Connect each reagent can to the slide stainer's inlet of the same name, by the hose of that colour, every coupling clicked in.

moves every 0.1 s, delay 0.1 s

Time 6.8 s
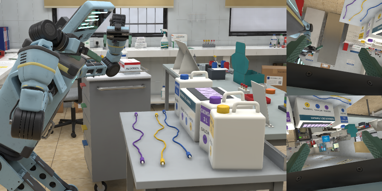C513 R453546610562549562428504569110e412589544 L471545730501552415600504503110e454582813

hold
R500498500 L500498500
R499493500e501493500 L499493500e500493499
R499486500e501487501 L499486500e499486499
R499480500500500499500e500481501 L499479500500500499500e498480499
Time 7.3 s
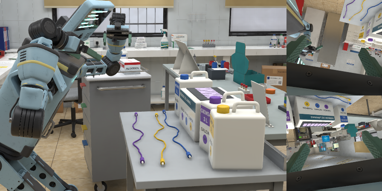C513 R452543610562549562428504569110e412587544 L471542730501552415600504503110e454581813

R499475500e498476500 L499475500e499476498
R499474500e497474499 L499474500e499475497
R499475500e497476500 L499475500e498476498
R499477500500500499500e497477500 L499476500500500499500e496476499
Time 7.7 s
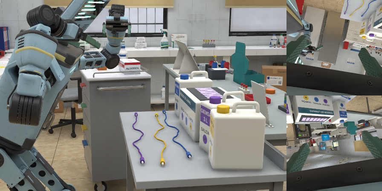C513 R452532610562549562428505569110e411577544 L470531730501553415600503503110e453570812

R499480500e498481500 L499479500e495479500
R499481500e498482501 L499481500e495481500
R499481500e498482501 L500481500e494480499
R499479500e497480501 L500478500e493477499
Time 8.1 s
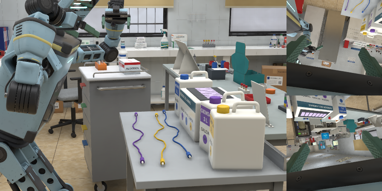C513 R451523610562548562428505569110e410567544 L470521730502553415600502503110e452561812

R499478500e497479501 L499478500e492476499
R500480500e496481501 L499481500e491478500
R501482500e495482501 L500482500e491479499
R501483500e495483502 L501483500e490481498
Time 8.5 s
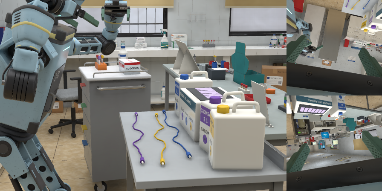C513 R451513610562548562428505569110e408558545 L469512730502553415600502503110e448550811

R502486500e495486503 L502486500e488482498
R503492500500500501500e496491503 L504493500500500501500e487487499
R504500500500500502500 L505501500500500502500
R503502500 L504503500
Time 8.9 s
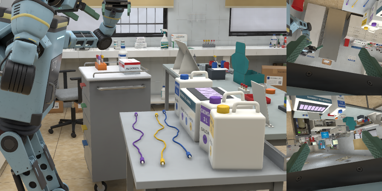C513 R452508610562549562428504569110e406552546 L470507730501552415600503503110e443543810

hold
hold
hold
L499499500500500500500
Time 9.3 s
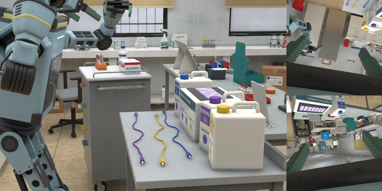C513 R453509610561549562428504569110e406552546 L471508730501552415600504503110e443543810

R500499500 B501498500
B502495500
B504492499
B506489499
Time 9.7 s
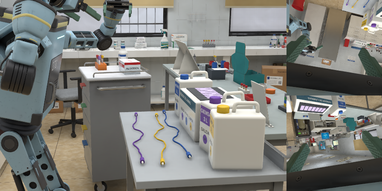C513 R453509609561549562428504569110e407552545 L472508729501552415600504503110e443543809

L500499499 B507485499
B508482499
B510479499
B512476499
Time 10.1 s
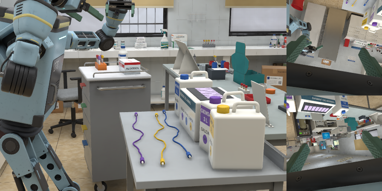C513 R456509602562549562428504569110e409552539 L476508722500552415600504503110e447543803

B513473498
B514471498
B515469498
B516467498
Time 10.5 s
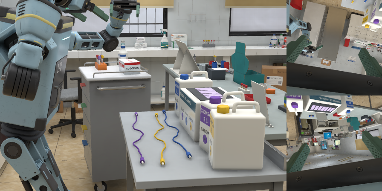C513 R462509589562549561428504570110e415552527 L482508709500552415600504502110e454543791

B516465498
B517464498
B518463497
B518463497
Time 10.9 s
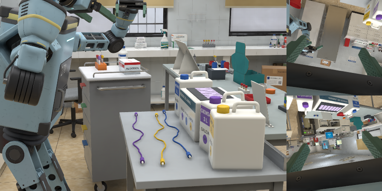C513 R469509573562549561429504570110e421552512 L490508693499552415600504502110e462543775

B518462498
B518462498
B518462497
B518462497
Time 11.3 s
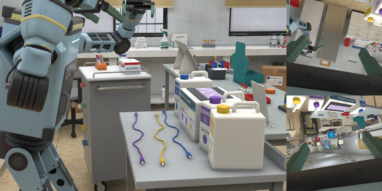C513 R477509556563549560429504571110e428552495 L499508675499552415600504501110e471543758

B517464498
B517465498
B516466498
B515468498
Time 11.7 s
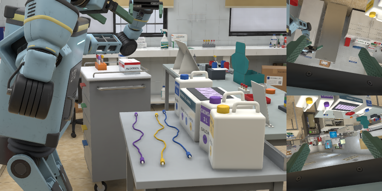C513 R484509539563549560430504571110e435552478 L507508658498552415600504500110e480543741

R500500500 B514470498
B513473498
B512475498
B511478499
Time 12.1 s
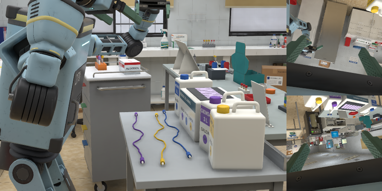C513 R490509525564549560430504572110e440552464 L513508644498553415600504499110e487543727

B509481499
B508484499
B506487499
B504490499
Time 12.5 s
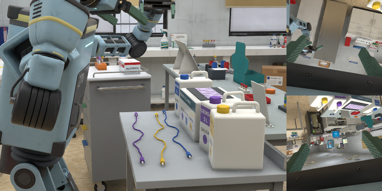C513 R494509517564549559430504572110e444552456 L517508636497553415600504499110e492543718

B503494500
hold
hold
hold
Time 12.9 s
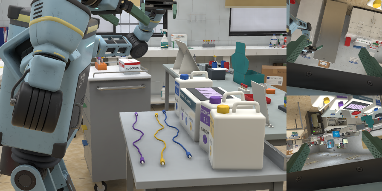C513 R495509515564549559430504572110e445552453 L518508634497553415600504499110e493543715

hold
hold
hold
hold
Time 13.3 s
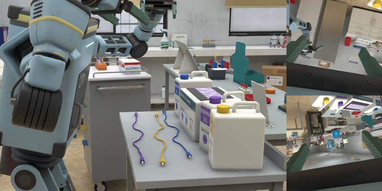C513 R494509515564549559430504572110e445552453 L518508634497552415600504499110e493543715

hold
R510508497500500500460 L491504509500500500460
R522517495499499500460 L481509518500500500460
R530527496495496503460 L478518527501500499460
R534535499491493506460 L479527534503501498460
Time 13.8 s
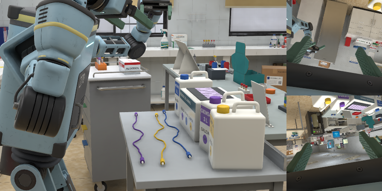C513 R499512514563549560430504571092e447555454 L514510638497552415600504499089e489545719

R533540505488492506460 L482535537507503495460
R528542512488491506465 L486538537510504491468
R520543518487491506500e507489499 L489540536513504490500
R513542522487491505500e517495503 L491539534514504491500
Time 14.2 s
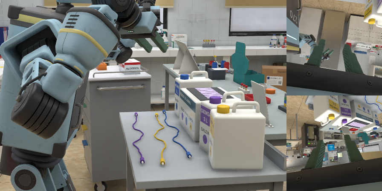C513 R513529516551564558421508561034e446553453 L506524654500560420600495496031e471552731

R508535523489492504500 L494534528512503493500e464499515
R503528520491494503500 L497527522509501495500e464491514
R501523517492495502500 L497522519508501495500e466488512
R500524517492494503500 L497523519509501495500e470492509
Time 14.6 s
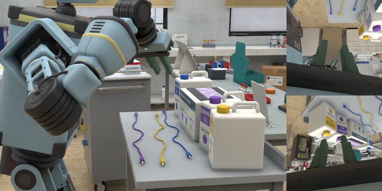C513 R518545525540577551414512549028e454553455 L503539666504572431598485490028e455551738

R499525519491494503500 L497526521510500495500e480507503
R498526520491494503500 L498527523510499496500e491523497
R496528522490493503500 L497530525511499496500e491529495
R494532526487492503500 L497534528513498495500e482524497
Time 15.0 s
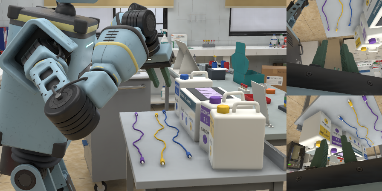C513 R517556534532584543409514540028e464557460 L502550675510581442597479487028e446554740

R493535529485491504500e534510524 L496538531515497496500e475517499
R492536530485491504500e532500522 L496540532516497496500e471513499
R491535529485491503500e530490519 L496539532517497497500e469508499
R489536527484491503500e531488522 L496540532517497498500e469503499
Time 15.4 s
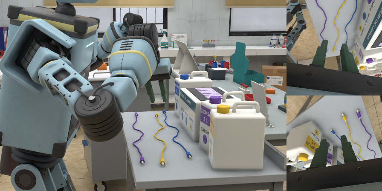C513 R515571546522594527404516524028e478560470 L500566689518590460596475486028e436563738

R489535527484491503500e534485527 L496538532517497498500e470500499
R489535527484491503500e535484532 L495538531517496499500e473498499
R488535526484492503500e534484537 L495539530518495501500e478499498
R488533526484492503500e533481543 L496537530518495501500e483501497
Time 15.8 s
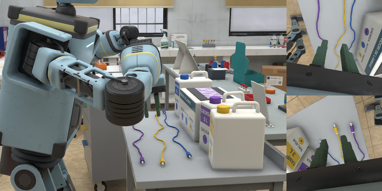C513 R511587559516599505401516507028e493554481 L498584703521597486596477484028e422564738

R488535525484492503500e532480549 L495537530518496502500
R488535524484493503500e528487554 L494537529517496503500
R488534523483493502500e524491559 L495537528518495503500
R488533522484493502500e518491562 L495537527518495503500
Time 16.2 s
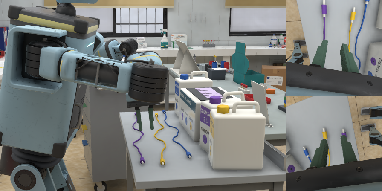C513 R506602570513598482401511492028e507547503 L496601716518597513598484485028e416564736

R489532520486494502500e512498557 L495534524516496504500
R492526514489496501500 L496528518513497504500
R495519508493498501500 L497520511510498503500
R498510503497499501500 L499509504
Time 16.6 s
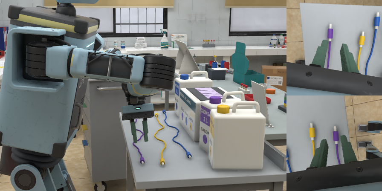C513 R502616578513592462402506482028e513546527 L493616726510592537599494488028e418560738

hold
hold
hold
R502508499 L500510504
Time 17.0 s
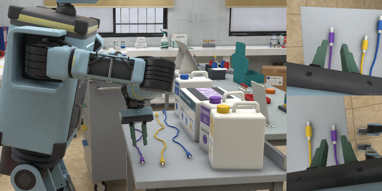C513 R501618579513590459402505481028e513548530 L493618727509591541599495489028e419559739

R503516496 L500521508500499500500
R504519495 L499525509500498500500
R504518495 L500523509500498499500
R502517497 L500520505
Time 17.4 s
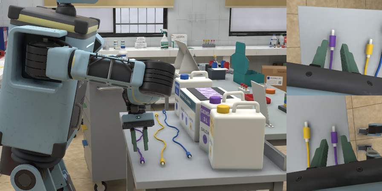C513 R502624578513591459402505481028e512551529 L493626730509590542599495490028e419560739

R500516499 L500517502
R500513500 L500513500
R500508500500500500472 L500508500500500500472
R500504500 L500504500
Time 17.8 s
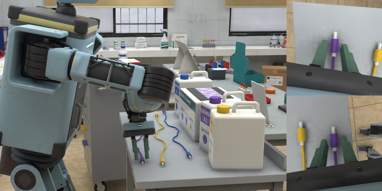C513 R503631577513591459402505481028e511555529 L493633732509590542599495491028e421560739

R500502500
hold
hold
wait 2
R503490503502497499500 L501496499
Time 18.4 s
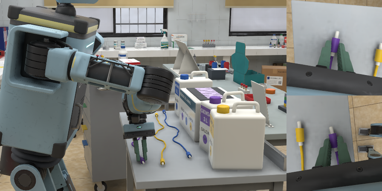C513 R503632577513590459402505481014e511555529 L493634732509590542599494491014e421560739

R506477507503493498500 L503490496
R512467514504488497500 L509488488
R518463521505485496500 L513492482500501500500e523493504
R521464525506484496500 L515495480500503501500e524498502
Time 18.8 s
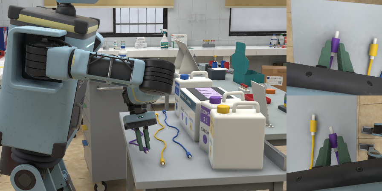C513 R507621582521592466406510468014e512549528 L495630728509590542599494491014e424559739

R521467526506484496500 L514496481500506502500
R521470526506484496500 L513497481501511503500
R521472526506484496500 L513498481502515504500
R521475526506485497500 L514498482502517505500
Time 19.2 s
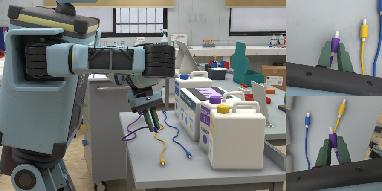C513 R516606593533592481417519447014e513538530 L501629720511590542598498478014e432561739

R522476527506486497500 L513499482502518505500
R522477528506485496500 L513499482501518504500
R522478529506485496500 L514499482500518503500
R522478530506485496500 L514499481500518503500
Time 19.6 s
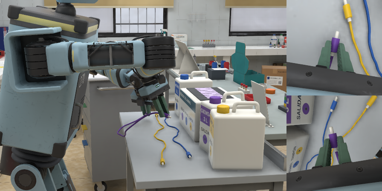C513 R525596605540592497433527431014e513532531 L508628712516590540588506452014e437567737

R522480530506485496500 L513499481500518503500
R524481531506484496500 L513499481500518503500
R524482531506484496500 L514499481500517502500e509512493
R525483532506484495500 L515498480499518502500
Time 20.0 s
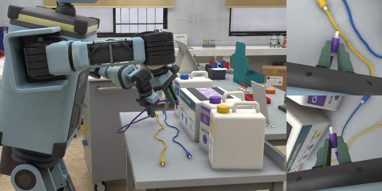C513 R536587619543589515452537420014e513529534 L514627703523591535571509430014e442572734

R525485533506484495500 L514498480498518501500
R526487535506484496500 L514498479498518500500
R527490536506484496500 L514498478498518500500
R527492536507484496500 L515496479498518499500
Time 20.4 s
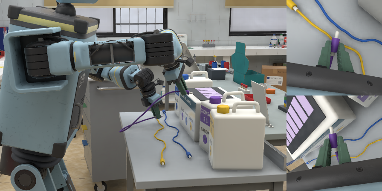C513 R547581634543584532475545415014e513530538 L520627694530592526549508413014e446575732

R528495537507484496500 L517495478498518498500
R529501537506484496500 L517494480498517498500
R529505535506484496500 L518493483498517498500
R523509526505488496500 L516495490498513497500
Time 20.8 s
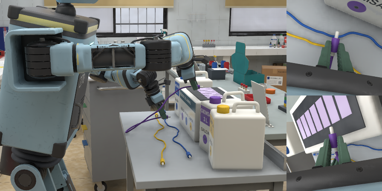C513 R559579650537579550499554416014e512535549 L528624685538592514523505403014e450576730

R516510516504492497500 L513498495498509497500
R508507507 L507499499
L502500500500501500500
R500501500500500500500 L500500500
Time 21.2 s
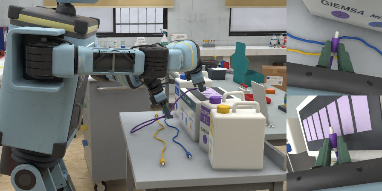C513 R565582656533575557510557419014e510541557 L532623683542591507512502401014e451576730

hold
hold
hold
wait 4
R500501499 L508499501
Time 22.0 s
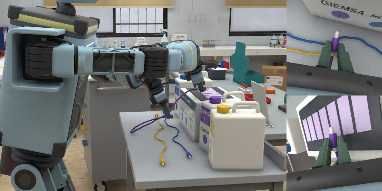C513 R565583656533575557510557419014e510541557 L532623683541591507512502401014e452576730

R500503499 L516499503e509508493
R500506499 L517500503500500501500
R500507500 L513500502
R500505500 L510500502
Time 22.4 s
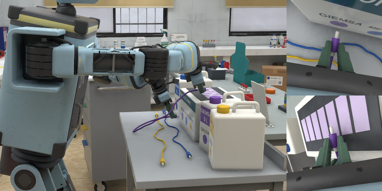C513 R565584656533575557510557419014e510542556 L537623684541591507512502401014e455578728

R499505500 L508502501
R499506500499500501500 L508501501501500499500
R499507500 L509499502501500498500
hold
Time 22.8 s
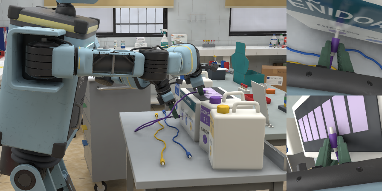C513 R565586656533575557510557418014e510543557 L541623684541591508512503401014e457579726

hold
L504500501
hold
R501506501499500501500 L504500501
R501510500498500502500 L508499501
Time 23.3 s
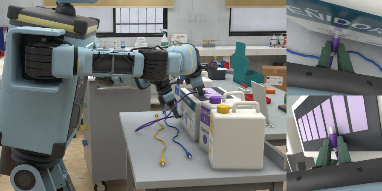C513 R565586656533575557510557419014e510543557 L542623684541591508512503401014e457580726

R501515500498500503500 L512498502500500498500
R500519500497500503500 L515498503500500496500
R499522501496499503500 L517497504
R499523501496499504500 L519497504500500495500
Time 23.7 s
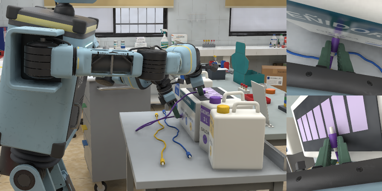C513 R565586656532576556509557418014e509544558 L542623684541591508512504401014e458580725

R498523501 L520497504
hold
L516496503
hold
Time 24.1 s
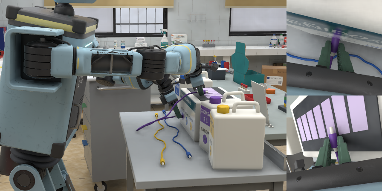C513 R565586656532577556509556418014e509543559 L544623685541591508511504401014e459580725

hold
R499512500499499502500 L508498502500499497500
R499502500500500501500 L502500500500500499500
R500495500 L500500500500500500500
R499490499 L500500500500500500514
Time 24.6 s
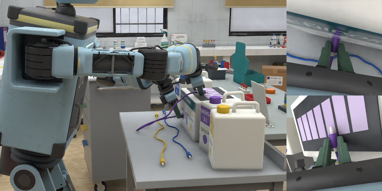C513 R565586656532576556509556418014e510543557 L544623685541591508511504401014e459580726

R495486494
R492487487 L498499499
R489490483498499499500 L494489497499500501500
R485493482495498499500 L490477494497499501500
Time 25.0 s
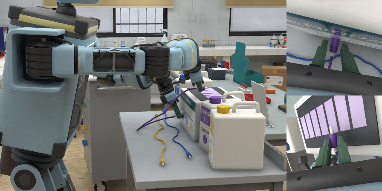C513 R563581653532577555509556418014e511540553 L544623685541591508511503401028e459579726

R479495478492498499500 L490466486494498500500e502495501
R475497472491497499500 L492461476492498500500
R475500468490497498500 L497459468491497501500
R477506466489497498500 L502461464491497501500
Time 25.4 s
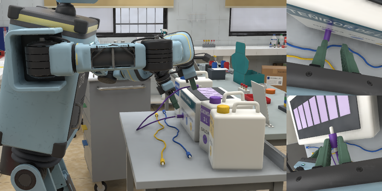C513 R554578643533581548513547413014e513534543 L540609678541591501513495401028e460577726

R478511465489496498500 L506463462491497501500
R481515466489496499500 L509467461491497501500e535499478
R484521467489497499500 L513468458490497501500e537492479
R487524468489497498500 L516470458490497500508e536485480
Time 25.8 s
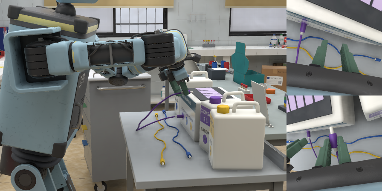C513 R545582628534587536519531407014e513529532 L542592662540591491518482403028e474577718

R490528470489497498500 L518473458491498500500e534486477
R493530472489497498500 L521474457491498500500e533483476
R497533473489497498500 L524478457490497501500e531486472
R499534475490497498500 L527481457491497501500
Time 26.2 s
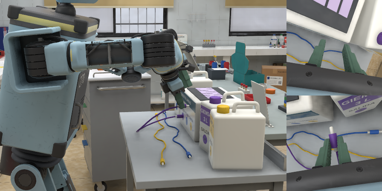C513 R541593615536590523524515404014e513530526 L550579643541589480522469408036e490571708

R502535478491497498500 L530485457492498500500
R505535481493498499500 L532488459494499500500
R508535484 L533494461497499500500
R511534487 L534500464
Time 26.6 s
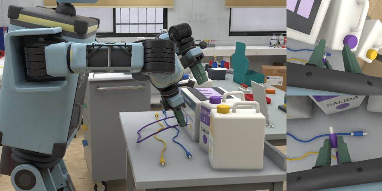C513 R542609605538592512528501404014e513535525 L563571624540587471526459413036e502566692

R513527493 L528507472
R512516498500499499500 L519511483
R507507501 L510509493
L503504499e499505496
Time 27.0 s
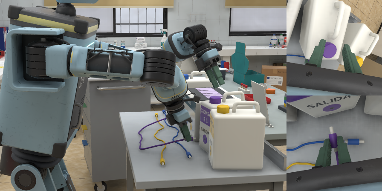C513 R547620601538592512529500404014e513542524 L575573611541587471527459413036e508562679

R500500500
hold
R501501499 L502502500
R508500499 L511508500
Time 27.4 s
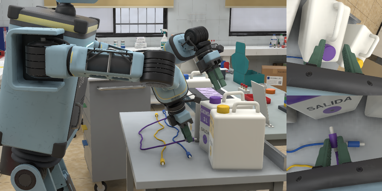C513 R548621601538592512529500404014e513542524 L576574611541586471526458413036e508563678

R515499498 L519514499499501500500
R516499499 L522517498
R514500501 L520518498
R510501502500501500500 L514514498
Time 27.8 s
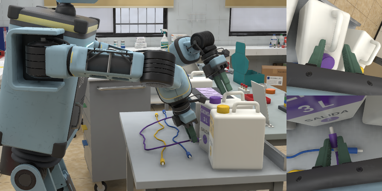C513 R553620600538592512529500404014e513542524 L583579610541586470526458413036e509563675

R507501502 L507509498500500500464
R504501502 L503505498
L501503499
R503501500 L501505500
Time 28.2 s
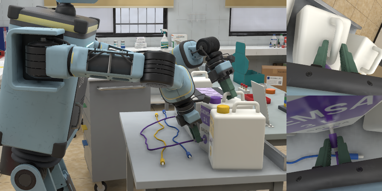C513 R556621601538592511528500404014e513543526 L587584610541586470525458413018e509564673

R504500500500500499500 L500507500
R507500501 L500511500
R508500501 L500514500
R507500500
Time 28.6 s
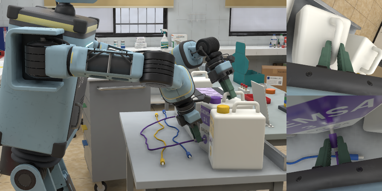C513 R556621601538592511528500404014e513543527 L587584610541586469526457414014e509564673

R507500500500500498500 L500515500
hold
hold
R512499501501500498500 L499516499
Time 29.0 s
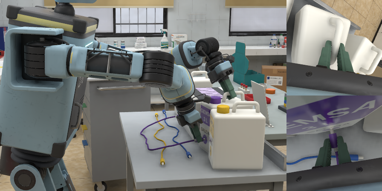C513 R556621601538592511529500404014e513543527 L587584610542585469526456414014e509564673

R516498502501501497500 L498518499
R517497502 L497518499
R521497502501501496500 L496518499502501501500
R523497502 L495518498
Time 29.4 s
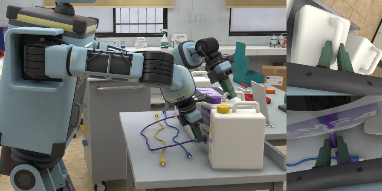C513 R558621602538592511528500404014e513544528 L587584610543585469526456414014e509564673

R521496501
R521496501501501495500
hold
R520496501501501494500
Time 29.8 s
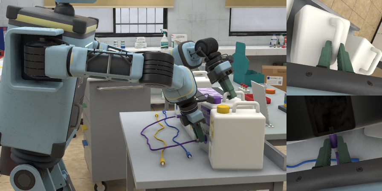C513 R559621602537592512528501404014e513544529 L587584610544585469526455414014e509565674

R520496501
R518496501 L494517497
R510498500500501497500 L496510499501502502500
R502500500500501500500e500496500 L499503500500501500500
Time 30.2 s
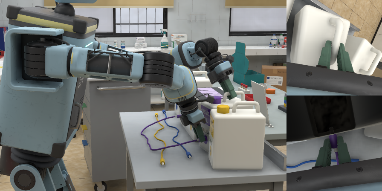C513 R559621602537592512529500404014e513544529 L588584610544584469526455414014e509565674

R499500500 L500501500
R499500500500500500514 L500501500500501500522
hold
R499501499
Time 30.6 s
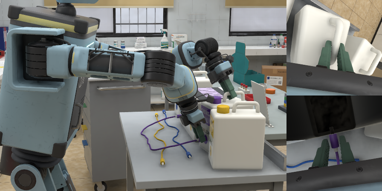C513 R559621602537592512529501404028e513543528 L588584610544584469526455414021e509565674

hold
R499501500 L499500501
R498497499 L494491505500498501500
R496492499 L488481511501496502500e500497507
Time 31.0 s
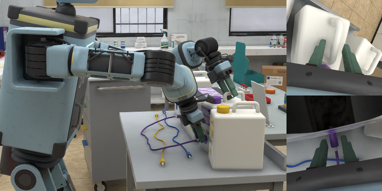C513 R559620602537592512529501404028e513543528 L587583610544585469526455414036e509565674

R494487498 L478482524503492504500
R492485497500501501500 L470489535505489505500
R491485495500506501500 L468496541505487506500
R489487494500511500500 L468501543505486506500
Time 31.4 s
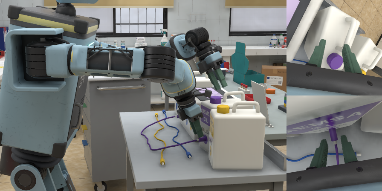C513 R556614601537592511527501404028e513539526 L577576622543588479540461417036e507564682

R488489493500514500500 L469504542506486506500e487496534
R489490491499517500500 L470506541506487506500e487484539
R488491490499518500500 L471507541506487505500e485477541
R486494491500518500500 L472509541506486505500e483475540
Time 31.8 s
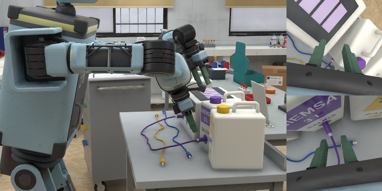C513 R551609597540592502504500400028e513535524 L563577640538592495559472424036e502561697

R487494490500518499500 L473508539505486504500e483476535
R487496489500518500500 L474509539505487504500e481484530
R486497489500518500500 L475510539505487504500e481486526
R486497490500518500500 L476510538505486504500e480490523
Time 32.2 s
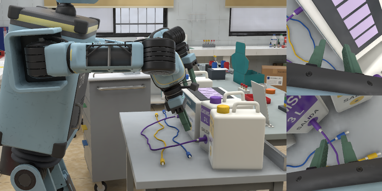C513 R545606593540591492476501403028e513534524 L551581658533594511575481437036e494552713

R486499490500518500500 L477512538506486503500e480497520
R486499489500518500500 L477512538506487502500
R485502489500518500500 L478514538505487502500
R486501489500519500500 L478514538505486502500
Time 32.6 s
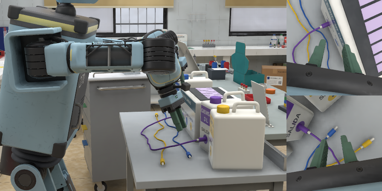C513 R538606588537591481450502413028e513533524 L541586675526594524587488453036e484549723

R486502490499518500500 L479514538505486502500
R486503489499518500500 L480516537505486502492
R485504490500518500500 L481517537504487501500
R485505489500519499500 L481518538504487501500
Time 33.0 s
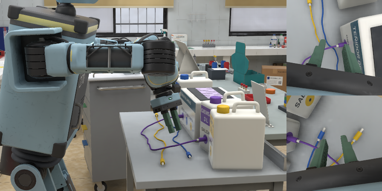C513 R532606583531591472428503431028e513535525 L531593692517592536596493472029e474549730

R486506489500518499500 L482520537503491500500
R487507490500518500500 L485522536502495500500
R487509491500518500500 L487524535
R487512492500518500500 L488527535
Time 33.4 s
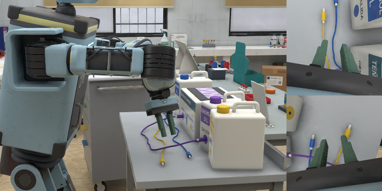C513 R526609579523591465411504454028e513538524 L524602709512590541598495483028e461548737

R490514494500518500500 L490530534
R492515495500518500500 L492532531
R495513497500514500500 L496529522
R498510499500510500500 L499524513
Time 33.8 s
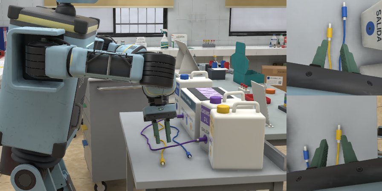C513 R521615576513591460402505479028e512544524 L519615723512590541599495484028e450546740

R499506499 L500514506
R500502500500501500500
R500500500
hold
R500502500 L500501500
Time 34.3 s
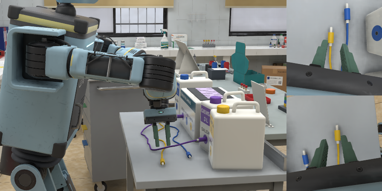C513 R521617576511591460401505485028e512546524 L519620725512590541598495483028e450547740

R499509498 L500508503
R499516496499501500500 L499515507500499500500
R499519495 L498518509500498500500
R498519496 L499518508500498500500
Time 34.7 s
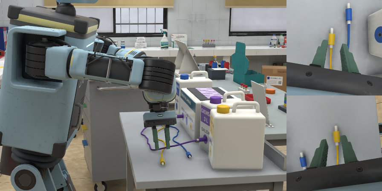C513 R521621575510591459401505486028e512548524 L519624727512590541599495484028e450547740

R499518497 L499518504
R500517499 L500516502
R500513500 L500512501
R500508500500500499472 L500509500500500500472
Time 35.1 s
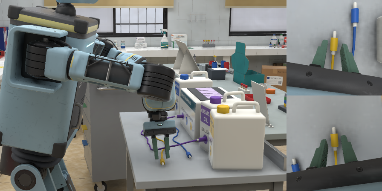C513 R521629574510590459401505486028e511553524 L519631729511590541599495486028e451550740

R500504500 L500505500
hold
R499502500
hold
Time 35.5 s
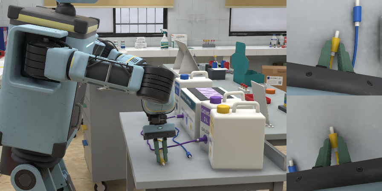C513 R521631574511590458401506486014e511554525 L519634729511590541599494486014e451551739

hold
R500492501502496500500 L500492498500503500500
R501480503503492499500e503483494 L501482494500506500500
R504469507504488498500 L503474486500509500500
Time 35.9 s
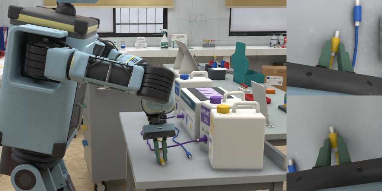C513 R521630574512591460401506484014e511553524 L519633729511590541599495484014e451550739

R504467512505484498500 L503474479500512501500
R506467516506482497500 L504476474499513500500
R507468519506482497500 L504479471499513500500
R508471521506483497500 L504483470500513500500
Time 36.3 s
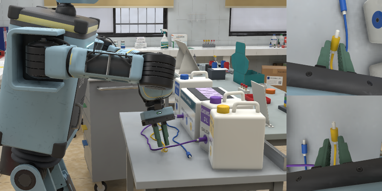C513 R523616579524593471408512463012e512543521 L520622720518591538594494468015e449547740

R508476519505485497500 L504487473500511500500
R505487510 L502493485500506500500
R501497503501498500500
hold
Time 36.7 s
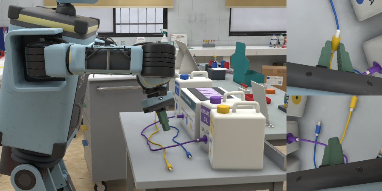C513 R525606586532593482418518446000e512536521 L522616710524591535588494454014e451548740

hold
R500502494499502501528 L497509501500496501500
R500505487498505501500 L495519502501491502500
R500509480496508501500 L494524502501488502500
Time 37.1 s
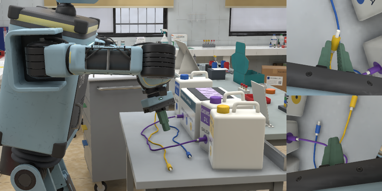C513 R525606585531593482418517446002e512537520 L521617710523591535589495456014e452548739

R501511475495510502500 L493525502501487502500
R500511473495511503500 L493522502501489502500
R500512473494511503500 L494518502501491502500
R500512474494510502500 L496512501501494501500
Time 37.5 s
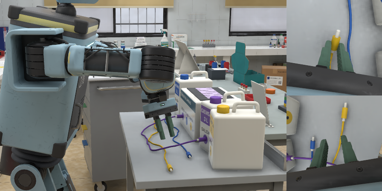C513 R525611575525593472410512458028e512539516 L518628711513591540596499472014e456554737

R499513477495510502500 L498508501500496501511
R500511483496508502500 L499507502
R500509490497505501500 L500507503
R500505496 L501504502
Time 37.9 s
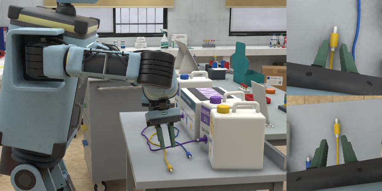C513 R525616565517591462405506470028e511542513 L517632712509591541598500479025e457556736

hold
hold
hold
hold
R501508496 L500500501
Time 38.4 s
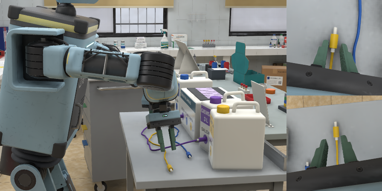C513 R525617564517590461404506472028e511542513 L517633712509591541598500479025e457556736

R501516492 L500500503
R501520490500501501500 L499500504
R502520490 L499500504
R501519494 L499501504
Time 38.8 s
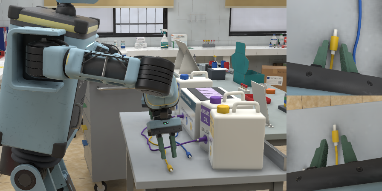C513 R526624561516590460404505473028e510545512 L517633713509591541598500479025e457556737

R500516498 L500502503
R500512500 L500502502
R500508500501500500472 L500502501500500500475
R500504500 L500502500
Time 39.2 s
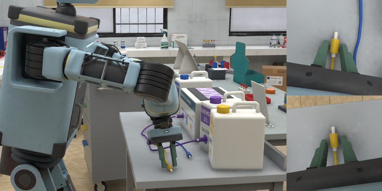C513 R526631560516591461404505473028e509549511 L517634715509591541598500479025e456556737

R500502500500500500500 L500502499
hold
hold
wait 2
R499490503502496499500 L501493498500503500500
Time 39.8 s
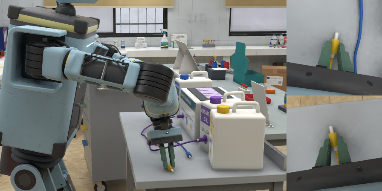C513 R526631560516591461404505473014e509550511 L517634715509591542598500479014e456556737

R498478507503492499500 L501483495500506500500
R498468515505487498500 L503474489499510499500
R496467522506484498500 L503474483499512499500
R497467528506483497500 L504476478500513500500
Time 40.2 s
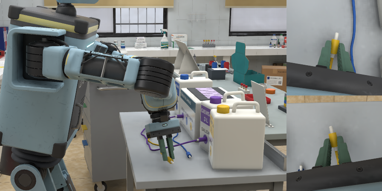C513 R526623563522592467408508462014e510545509 L518627712513591540595499470014e455553738

R499470530506483497500 L505479475500513500500
R502472532506482497500e503481507 L506482473499513500500
R504472533507482497500e502481508 L506484472499514500500
R506474533507482497500 L506486471499514499500
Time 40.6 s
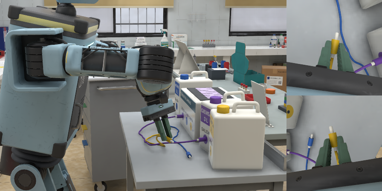C513 R525609576533593483422517440014e511536512 L520618701521591536587499452014e457553737

R508476533507482497500 L506488470499513499500
R511478534507483498500 L506491470499513500500
R513479534507483498500 L507492469499513500500
R515480534507483497500 L507495469499513500500
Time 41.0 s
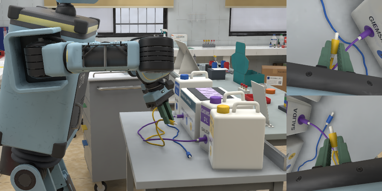C513 R528598591539592502442526423014e511531515 L523612688529591529575498434014e462555735

R517482534507482496500 L506497469499513500500e518505490
R518483534507482497500 L507499468499513499500
R520484533507483497500 L507501468499513499500
R522485533507483497500 L508503468499513500500
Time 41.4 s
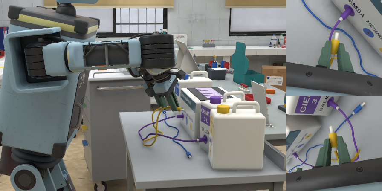C513 R536590606539590521466536413014e512529518 L526610674534591522560497420014e470558730

R523487533507482497500 L508505468498513500500
R524488532507482496500 L508507468498514499500
R525489531507483496500 L508510469499514499500
R527491530507483497500 L509512471499513500500
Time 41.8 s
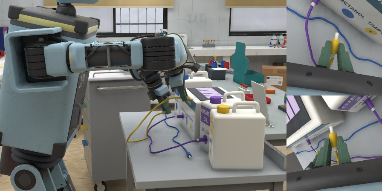C513 R546584621534585540492545411014e513531523 L529613660539591513542495410014e478562724

R529493530507483497500 L511513471499513500500
R531496529506483496500 L513515473499513499500
R531498527506484496500 L514516475499512499500
R525502520505487497500 L513514483499510499500
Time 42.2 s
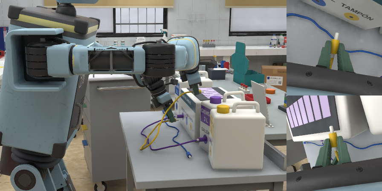C513 R558581634524579556517553417014e513537533 L534619647541591504523494403014e484567717

R518505513504491497500 L512509491499507500500
R509504506502495498500 L507504497500504500500
hold
L500500500
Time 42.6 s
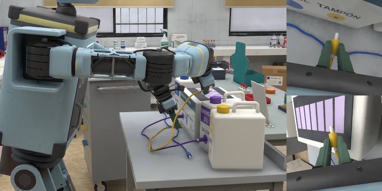C513 R566582641518575564530557424014e513543542 L539623642541591498512493401014e486568714

hold
L501500501
R500503500 L506500505
R500505500 L512500508500499500500
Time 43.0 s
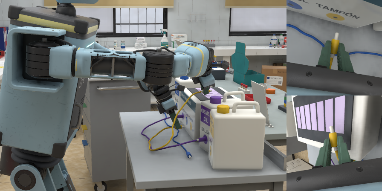C513 R566582641518575564531557424014e513543542 L539623642541591498512493401014e486568714

R499506500 L514501508
R500506500 L513501505
R500505499 L510501502
R500505500 L508501501
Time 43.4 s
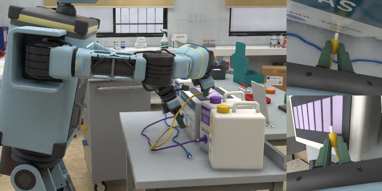C513 R566584641518575564531557424014e513545542 L545623645541591499513493401014e486567714

R499506500499500501500 L508501501
R499507500 L509500502500500499500
R501505500 L510500502
R502504500
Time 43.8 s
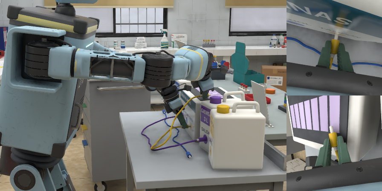C513 R565586641517576563530557424014e512546542 L547623645541591499512493401014e487567714

hold
hold
hold
hold
R502510500498500501500 L509499503500499498500
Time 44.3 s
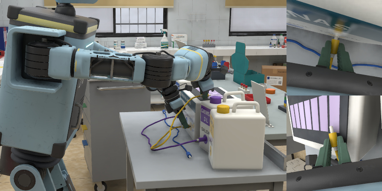C513 R565586641517576563530557424014e512546542 L547623645541591499512493401014e487567713

R501516500497500502500 L513499503500499497500
R501520500496500502500 L517498504
R500524500496499503500 L520497505501499496500
R499524500 L522497505
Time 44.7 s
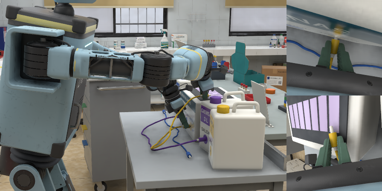C513 R565587641517577562530556423014e512546544 L548623645541591498512493401014e488567713

R499524500497499504500 L524497506
L523497506500498494500
hold
hold
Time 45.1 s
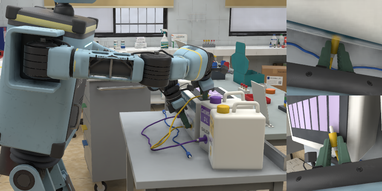C513 R565587641516576562531556423014e512546544 L549623646541591499513493401014e488567713

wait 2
R499523500 L518497505
R499513500498500502500 L510498503500499497500
R499502500500500501500 L502500501500499499500
R499496500500500500500 L500500500500499500500
R499491499 L500500500500499500514
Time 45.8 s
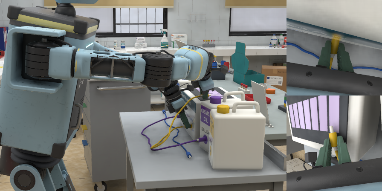C513 R565586641516576562530556423014e513546542 L549623646542591499513493401014e488567713

R496486493
R492487487 L499499500500500500500
R489491485500500501500 L494490499498502500500
R486493484 L491478498495504499500
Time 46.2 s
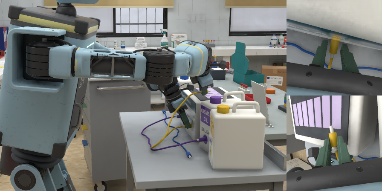C513 R563581638517576562531556423014e513542538 L549623646542591499513493401028e488567713

R481494479 L491465495490506498500
R477495474e498491464 L492456491487507498500
R476498469497502500500e496487465 L495452486487508499500
R477502467494504500500 L499452483487508499500
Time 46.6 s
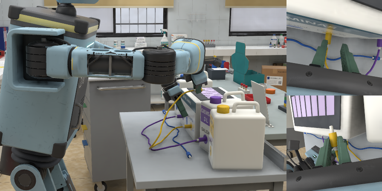C513 R556578629517577562530556423014e513539525 L546608643543588483505479402028e484561720

R480507467493505500500 L503454480488507500500
R482511467492506500500 L506456477490506501500
R484514466492506500500 L510457472490505501500
R486517465492506499500 L513461468491504502500
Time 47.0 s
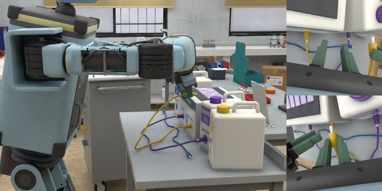C513 R547580614523582552525547415014e510534511 L547587634541583463494462408028e485555720

R488521466492506499500 L516466465493503502500
R491524468492506499500 L518471463494501502508
R494527470492506500500 L520477461495500503500
R496529471492506499500 L522482458496499504500
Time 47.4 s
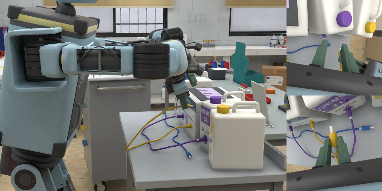C513 R541589599529587540517536408014e507534502 L554571619537580452492451413028e496552709

R498531472492506499500e497505493 L524489457497498505500
R500531473492506499500 L525495457498497504500
R503531475492506499500 L525501457499498502500
R505533477492506499500 L525506457
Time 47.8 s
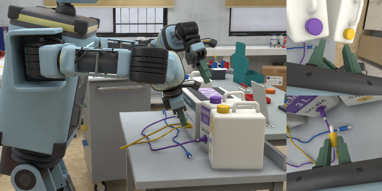C513 R541602586534590526509525403014e506537498 L564565600533580449497447415036e508548690

R509533479492506499500 L525512459500500500500
R512530482493506499500 L524516462
R513524487494505499500 L519518471
R512516492496503499500 L513517480
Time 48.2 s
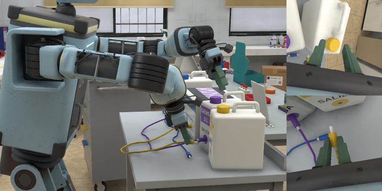C513 R545616577537592512500513401014e506542499 L575570582532580449498447415036e514547670

R507508497 L506511491
L502504498
R500500500
R500500500
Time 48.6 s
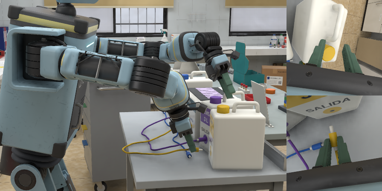C513 R548620575538592508497510401014e506544500 L578574577533580449498447415036e514548664

hold
hold
R507500496499500499500 L510507495
R514500493 L519514489
R515500493500500499500 L521518486500500501500
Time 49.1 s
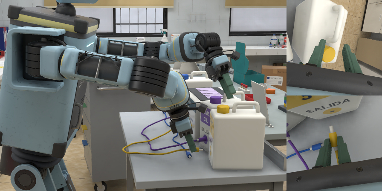C513 R549620574539592507497509400014e506544500 L580575576533580449498447415036e514548662

R513500496 L518517488
R510501499 L511512491
R508502500 L506509495500499499464
L503505497
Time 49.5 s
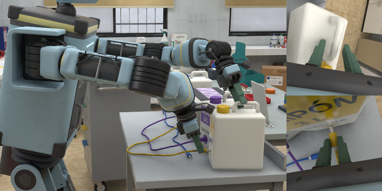C513 R555620572539592507497509400014e506544500 L587582571532580449498447415036e514548651

R504501499 L502504498500500500500
R505501499500501499500 L502504499
R505501499 L501507500
R507500499 L501511500
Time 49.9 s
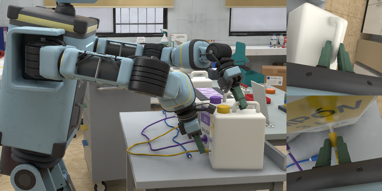C513 R556620572540592507497509400014e506544501 L588583570533580449498447415014e513549650

R509500499500500498500 L500514500
hold
L500515500
R508500499
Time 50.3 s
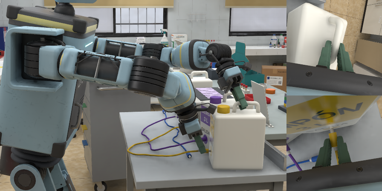C513 R556620572540591507497509400014e506545501 L588583570534579449498446416014e513549650

hold
R507500499
R511499498500501498500 L499516500
R516498497 L498518500
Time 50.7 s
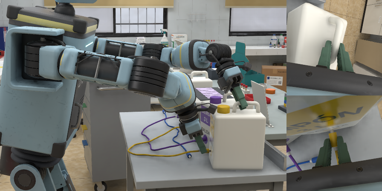C513 R557620572540591507497509400014e506545501 L588583570534579449498446416014e513549650

R520498497500501497500 L497518500
R523497496499501495500 L496518500
R525497496499502494500 L495518500
R526496496
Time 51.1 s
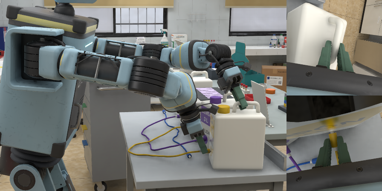C513 R558621572539592507497509400014e507545502 L588583570534578448498445416014e513550650

L494518500
R522496495500501493500
hold
R520496496
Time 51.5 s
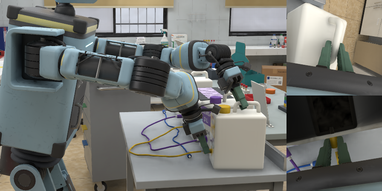C513 R559621572539592507497509400014e507545503 L589583570536578448498445416014e514550651

R518496496 L493516499
R510498498500501497500 L496509500501501502500
R503499500500500499500 L500502500500500501500
R500500500500500499500 L501500501
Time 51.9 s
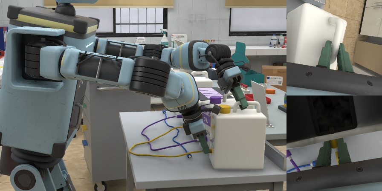C513 R559621572539592508498509400014e507545502 L589583570536578448499445416014e514550651

R500500500500500500514 L501500501500500500522
hold
hold
hold
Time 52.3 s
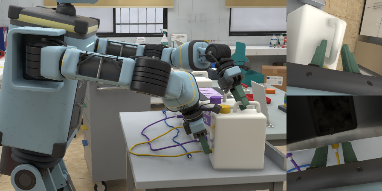C513 R560620572539592508498509400028e507545502 L589582570536578448498445416036e514550652

R498500500 L499501500
R495492499e500491498 L497496503
R491482497499501500500 L495491508501498501500
R483473491499505499500 L493485513503494501500
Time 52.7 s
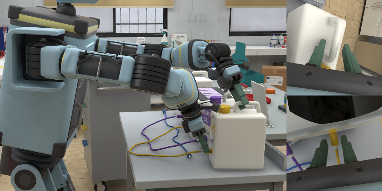C513 R558617572539592507497509400028e507543502 L588581571536578449499445416036e514549653

R476470485500510499500 L491482516504491502500
R471473477500514500500 L490481519505490503500
R469480473499516500505 L490483520505489503492
R468485470499516500500 L489485522505488503500
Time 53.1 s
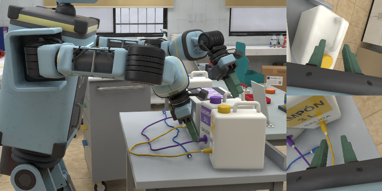C513 R547605564541591500481509402028e503536494 L584573579540582459512451414035e515545659

R468488469499516500500 L489486523505488503500
R468491467499516499500 L489487523505489503500
R470493468499515499500 L490488522505490503500
R475495474499512500500 L492491518504492503500
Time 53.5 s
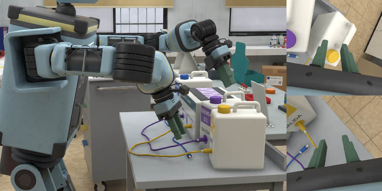C513 R533600550542590490459509409033e497533483 L579566589543586472530458414028e515539666

R482497481499509500500 L494493513503494502500
R491500490499505501500 L497498508502497501500
hold
hold
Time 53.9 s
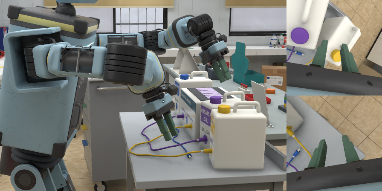C513 R526599543540590484449508415033e492533477 L577564594543588479537462415028e514536669

hold
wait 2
B500501501
B500504504
B501509507
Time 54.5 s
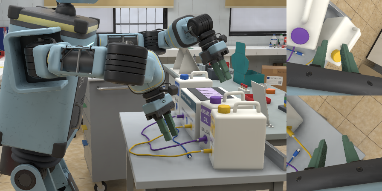C513 R527599543540590484449508414033e492533478 L577564594543588479537462415028e514536669

B502514511
R500500502 B502519515
B502523518
L500500501 B502526521
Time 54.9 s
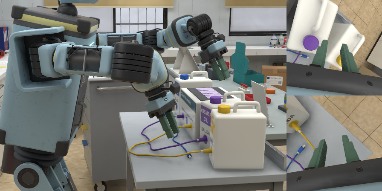C513 R529599552541590486452508413033e496533486 L578564605543588480540462416028e513536678

B502529523
B502532526
B502534528
B503535529
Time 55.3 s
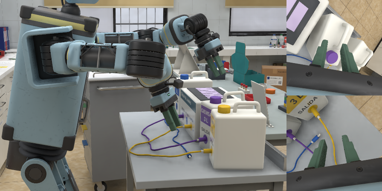C513 R533599572541590488458508410033e505533504 L578564628545588484545462419028e508536696

B503536529
B502537529
B502536529
B503535529
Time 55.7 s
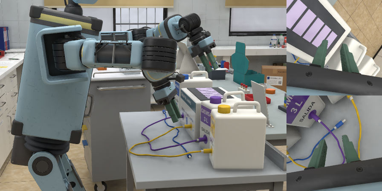C513 R536599599542590492466508406033e514533528 L575564658546588488553462424028e499536719

B503533527
B502531525
B502528523
B502525521
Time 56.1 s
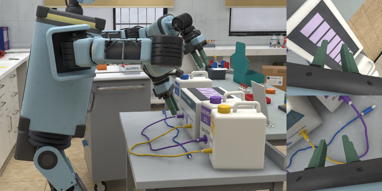C513 R536599623543590496474508404033e521533550 L571564686547588491559462429028e490536740

B502521517
B501518514
B501513511
B501508507
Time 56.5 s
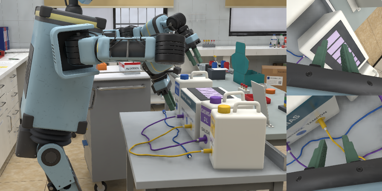C513 R535599639543590498480508402033e524533566 L566564704547588494563462432028e482536753

B501504503
hold
hold
hold
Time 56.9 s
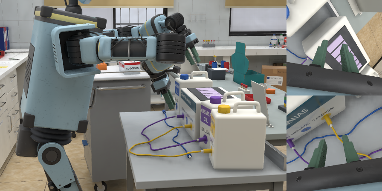C513 R535599643543590499481508402033e525533569 L565564708547588495564462433028e481536756

hold
hold
hold
hold
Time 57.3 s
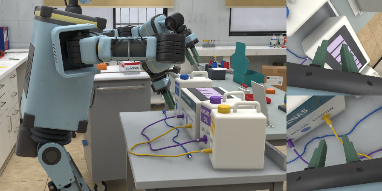C513 R535599642543590499481508402033e525533569 L565564707547588495564462433028e481536756

R502501491500504500500 L489505503501497501500
R504502481500508500500 L477512507502493502500
R506504472499512500500 L467519512503490503500
R507504467499515500500 L461523515504488503500
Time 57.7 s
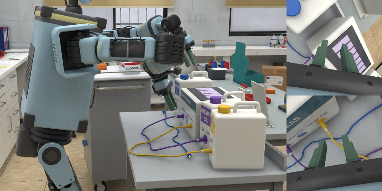C513 R536599637543590495473508404033e523533566 L558567710546589500569464437028e479538760

R508505464500517501500 L460528518505486504500
R508506464500517501500 L462530519504485505500
R507507464499518500500 L464533520504485505500
R507507464499518500500 L467535523505485505500
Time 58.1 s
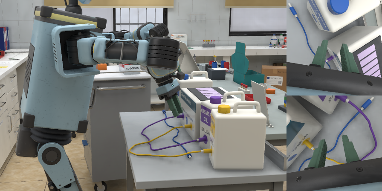C513 R539602621539591485449507414033e518535555 L541580717539591515583472451028e473543768

R507507464499518501500e487500482 L472537525505485505500
R507509465499517501500 L477538526505485504500
R508511466499517500500 L484541527504486504500
R507513466499518500500 L491542528504486505500
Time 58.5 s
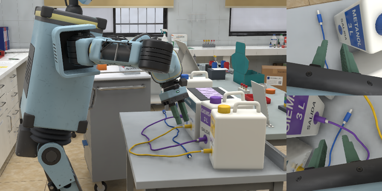C513 R542606605533591474428506431033e512536547 L529597729528591529593481469028e468550774

R506518469499517500500 L498543527504486505500
R505521474499516500500 L504541524504487504500
R503521483500513500500 L507534518504489503500
R501517492500509500500 L506526511503492502500
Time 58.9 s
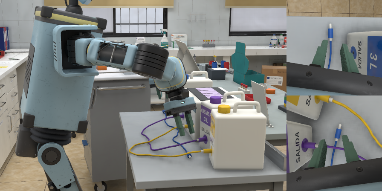C513 R545614593525590466413505451033e508539542 L529615740515591539599488488028e466558774

R500510497 L503513504
R499503499500501500500
hold
L500500500
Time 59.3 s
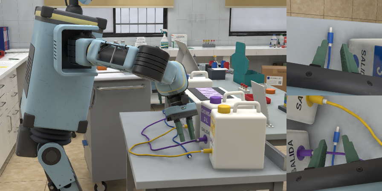C513 R545617591523591464410505456033e508541543 L530620742513590542599489493028e467560771

R501502500 L500502501500500500503
R502509499 L500509504500502502500
R502516497 L499516507500504503500
R501520496 L498520509500505503500
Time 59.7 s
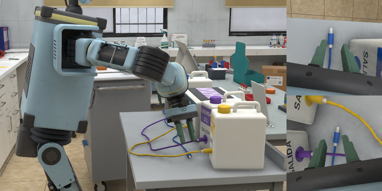C513 R545620591523591464410506456033e508542543 L530622743512590541599491491031e467561771

R501520497500501500500 L499520509500505503500
R501518498e505503507 L499518506500504502500
R501516499e505502507 L500516502
R501512500500500500500e503504504 L500512500
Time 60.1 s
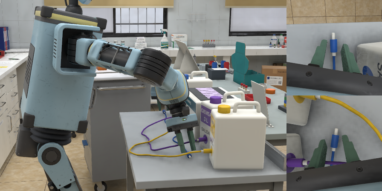C513 R546628590523590464410505457033e509544544 L530631746511591541599495484031e465564772

R499509500500500501467 L499509500500500500469
R499505500 L500505500
hold
hold
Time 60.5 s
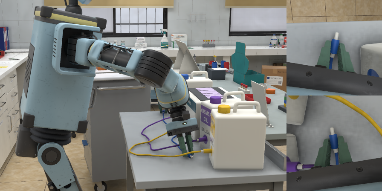C513 R546632590522591464410505457015e510545546 L529633746511591541599495484015e465565771

hold
L501502500500500500500
hold
hold
R501491493501496501500 L500496493
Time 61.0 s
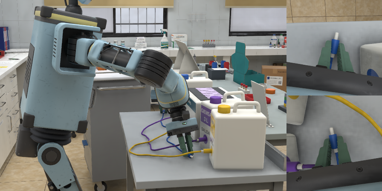C513 R546632590522591464410505457014e510545546 L530633746511590541599495485014e465565771

R501479487501492501500 L498489484
R500464485502488502500 L496481476
R497455486503485503500 L494478470
R492452493504484503500 L495476468
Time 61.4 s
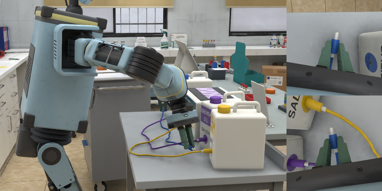C513 R546620584524592469417503445014e503542538 L528628738511591541599495484014e467564769

R487454502504483502500 L497476469501501500500
R483459516503483502500 L498474471504506500500
R479467530503483502500 L500472472506512499500e517477485
R478478541503483502500 L503471473507515499500e518464485
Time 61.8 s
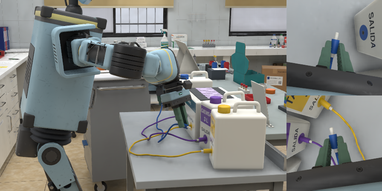C513 R539601588527594481433504425014e491537529 L527616724515589544597495478014e473561763

R480488547504484502500 L505470474506516499500e517459485
R484496549504484501500 L506470475503517500500e514462487
R486501549503485500500e532494526 L508471476501517501500e509471490
R489504548503486500500e532494529 L510471478500518501500
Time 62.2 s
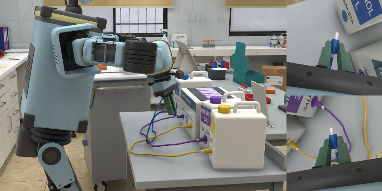C513 R531597608529595493454507411014e500535535 L530603713527585545589496454014e480544757

R491507546503486500500e530497532 L512472479499518500500
R493510542502487499500 L513475481498517500500
R495511541502488499500 L514477481496518501500
R497511539502490499500 L516478482495518501500
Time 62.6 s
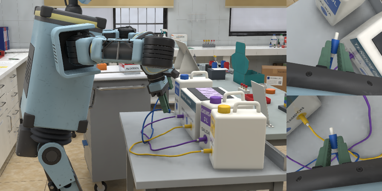C513 R527600628531595502474510404014e514534550 L535591704537586534573496432014e482536754

R499512536502490498500 L517481484494517500500
R500514534502490498500 L519483484493516499500
R501515532501491498500e514506530 L520486485493516499500
R503516531501492498500e513506530 L522489486493516499500
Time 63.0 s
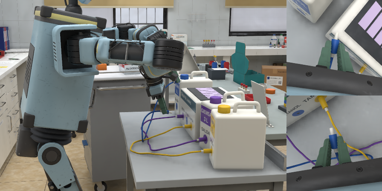C513 R527606645533594509489513401014e523537564 L543583697543589516553489416014e481532755

R504516529501492498500 L522493487492516499500
R505518527500492498500 L523498487491516500500
R508517526501492497500 L523500488491516499500
R511518522501493497500 L521505490491515498500
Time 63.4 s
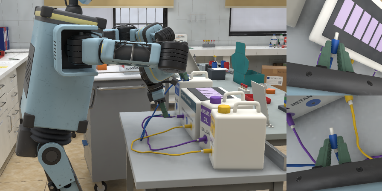C513 R529613657535593513502513401014e527540577 L553581691545589494531478408014e481534755

R514517518500494498500 L519509492491514498500
R514514512500495498500 L515509495493511498500
R513510507500496498500 L510509497496507498500
R508504503 L504505499
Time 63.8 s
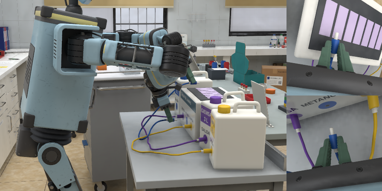C513 R535620664536592516511513401014e529545583 L560585688544586475513467407014e481540755

hold
L500500500
hold
R501501500 L500501500
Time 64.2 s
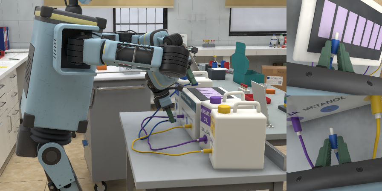C513 R537620665537592516512513402014e529545584 L561585687544586474511466407014e481542755

R509500499 L500502500499500501500
R516499499 L499504500
R517499499 L500506500
R513500500 L500507500
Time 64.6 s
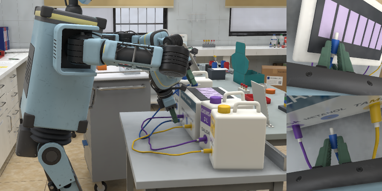C513 R541620664537592516512513402014e529545583 L561587687544586474511465407014e481542755

R510501501 L500506500
R509502501500500499500 L500505500
R509501501 L499506500500500501500
R508500501500500499500 L499506499
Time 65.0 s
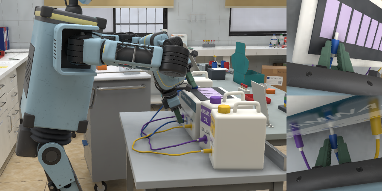C513 R546621665537591516512513402014e529544583 L561589687544586474512465407014e481544755

R507499500 L499507499501501502500
hold
R505499500 L499507499500500502500
hold
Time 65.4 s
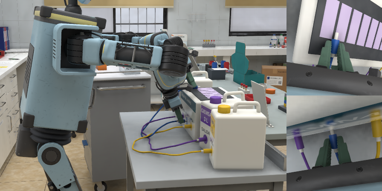C513 R546621665537592516512513402014e529544583 L561589687543586474511466407014e481544755

R506499500501501498500 L499508500
R510499500 L498512500500500503500
R514498501500501497500 L498517500501500504500
R517497501500502496500e501495503 L497521500501500505500
R520497501 L497525500501500506500
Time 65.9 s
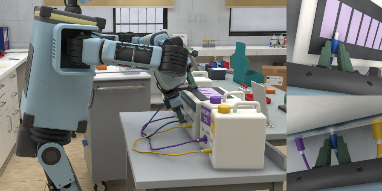C513 R547621665537591517512513402014e529545583 L561589687543586474511466406014e481544754

R522496501501502495500 L496526500
R523496501
L496526499500501506500
hold
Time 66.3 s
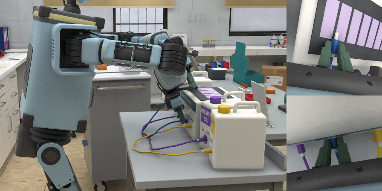C513 R549621665538591517512513402014e529544584 L561589687543587475511467406014e481544754

hold
R510498500500501498500 L498514499500500503500
R502500500500500500500 L499503500500500501500
R499500500 L500497500499500501500
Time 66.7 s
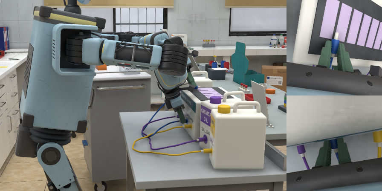C513 R549621665538591517512513402014e529544584 L561589687543587475511467406014e482544754

R499501500500500500514 L499491501
L494486505
R498498500 L489486509
R495488499501500499500 L486489513
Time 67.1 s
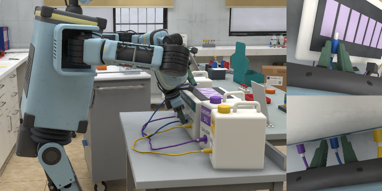C513 R549621665538591517512513402028e529544584 L559585689543587474511467406014e481542756

R492476500503500497500 L483491514
R488464507505500495500 L477494519501500500500
R487457516507501494500 L473497524502500500500
R491455525508500495500 L472503528504500501500
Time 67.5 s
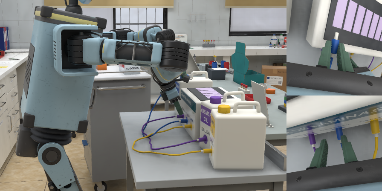C513 R544608667543587522512519403028e529540581 L551581696543587475511468406014e476540765

R495457531508499496500e503482515 L474511529505500502500
R499460535508499497500e503483520 L477519527506500502500
R502462539509499498508e503486522 L479525525506499501500
R506465542510498500500 L481528524506499501500
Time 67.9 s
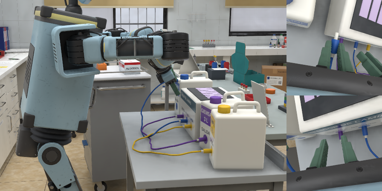C513 R543589681548581533515530406029e530533587 L539587709542589482512475404014e467540776

R510469543509498501500 L483531522506500501500
R514472545509498502500 L487532520507500501500
R517476546510497504500 L488535519507499501500
R521481546510497505500 L491535518506499501500
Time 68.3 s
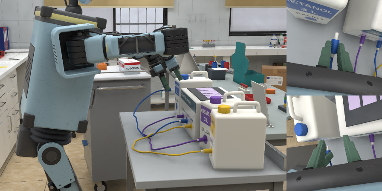C513 R547575701545577546517543412036e531529597 L532600718541591491513485402014e461544782

R524486547510498506500 L493537517506499501500
R526493545510498508500 L496537516506499501500
R528498543510498509500 L499536515506500501500
R522504534508498507500 L504527511504500501500
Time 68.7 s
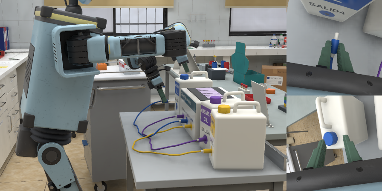C513 R557569721534573559514558420036e530531610 L529616726539592500514494401014e458551783

R515508523506499505500 L507518506503500500500
R508507511 L505508503502500500500
hold
L500500500
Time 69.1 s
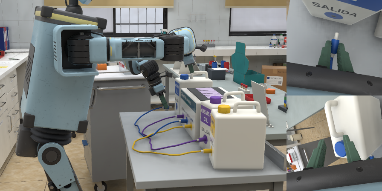C513 R563572730529571564511564424036e529536620 L532623729539592504514498401014e459554781

hold
hold
hold
hold
R508506507 L507500506
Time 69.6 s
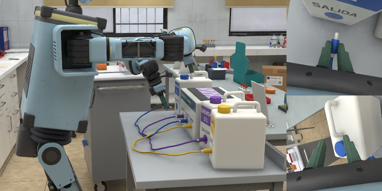C513 R563572730529571564511564424036e529537620 L532623729539592504514498401014e459554781

R517513515 L513499511
R518516518 L514500511
R516515516501500500500 L513500507
R511511511501500500500 L510501503
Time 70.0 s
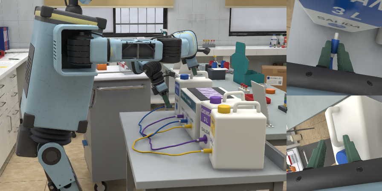C513 R568576735528571564511564424036e526540627 L536623732539592504514498401014e460554781

R506508507500500500464 L507502501
R503504504 L504502500
R501503503 L503501501
R502505501 L504501501500500499500
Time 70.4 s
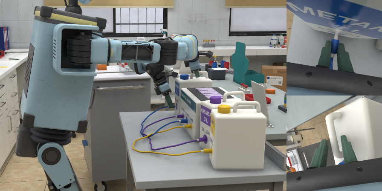C513 R571580739528571565512564424021e524542633 L539623733539592504514498401014e461554780

R501506501 L505501501
R501510501 L506500501500500499500
R500513501 L508500502
R500514501 L508500502
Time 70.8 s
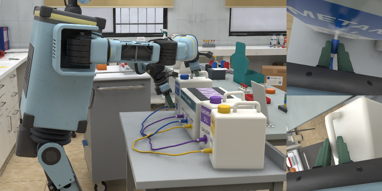C513 R571580739528571565511565425014e524542633 L539623733539592504515498401014e461554779

L507500502500500498500
hold
hold
hold
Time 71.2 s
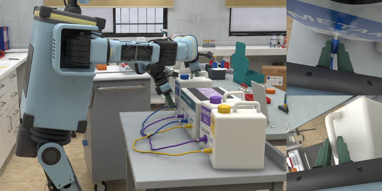C513 R572580739529570565511566425014e524543633 L540623733540592504515498401014e461554779

R499515501 L510499502
R499517501 L514498503500500498500
R497517501 L517497504500500496500
R496517500 L521497505
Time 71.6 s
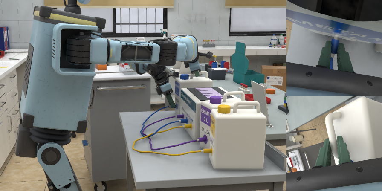C513 R572580739529570566511566425014e524543633 L540623733539592504515498401014e462554779

L522497506501499495500
R493517501 L522496506501499494500
L519496506
hold
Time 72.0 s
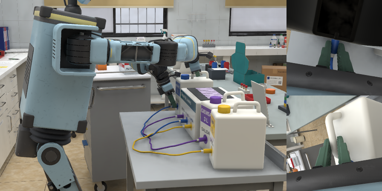C513 R572580739530569566510567426014e524543632 L543623733539592504515498401014e463554778

L517496505
hold
R491516501 L515496505
R495509500498498501500 L509498502500500497500
R499502500500499501500 L502500500500500499500
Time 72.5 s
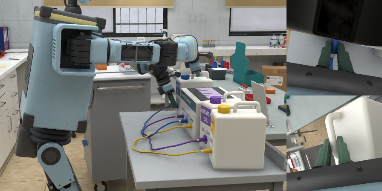C513 R573580739530569566510567426014e524543632 L543623733539592504514498401014e463554778

R500501500 L500500500500500500500
R500501500500500500522 L500500499500500500514
hold
hold
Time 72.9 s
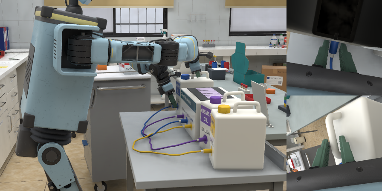C513 R573580739531569566510567426029e525543632 L543623733540592504514498401028e463554778

hold
R499500498 L499501500
R497494492 L496495500
R493487484 L493488500
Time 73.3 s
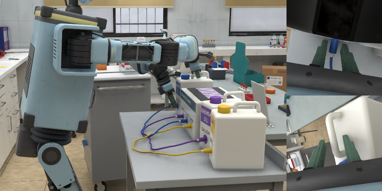C513 R572579738531569566510567426036e525543631 L543622733540592504514498401028e463554778

R486482474500499501500 L490481500
R481483466 L487478500
R477487462 L484478502e490485511
R475492461500500500492 L481480503
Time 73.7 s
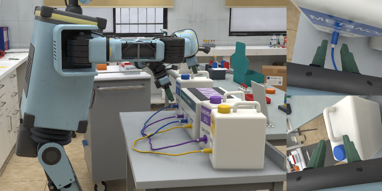C513 R566571726530569566510567426036e529538617 L538613733540592504514498401028e460550781

R474494460 L478481506
R473496459 L476484507
R473496459e498494457 L476486508
R474497460e496494458 L475489509
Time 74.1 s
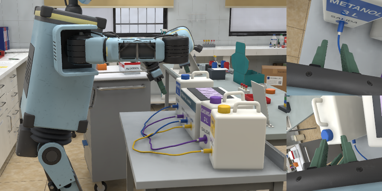C513 R555569708531568566510567426028e531536597 L528605736540592503515497401028e453544787

R475498461 L475491510
R475499462499499501500 L475493510
R480498469 L480494508
R486500478500500501500 L486497506
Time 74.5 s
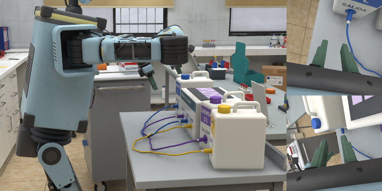C513 R544567691531568566511567426028e528534579 L517601740540592503515497401028e444542793

R493501489 L493499504
R498501497
hold
hold
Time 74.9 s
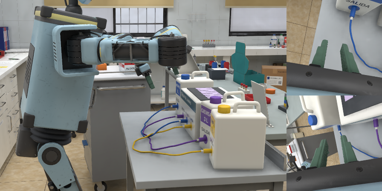C513 R541567687530568566510567426028e526534573 L514600741539592503515497401028e440542795

hold
hold
hold
hold
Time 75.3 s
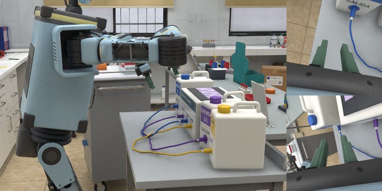C513 R541567687530568566510567426028e526534573 L514600741539592503515497401028e440542795

hold
hold
hold
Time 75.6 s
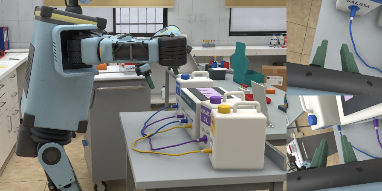C513 R541567687530568566510567426028e526534573 L514600741539592503515497401028e440542795

hold
R500500500
done
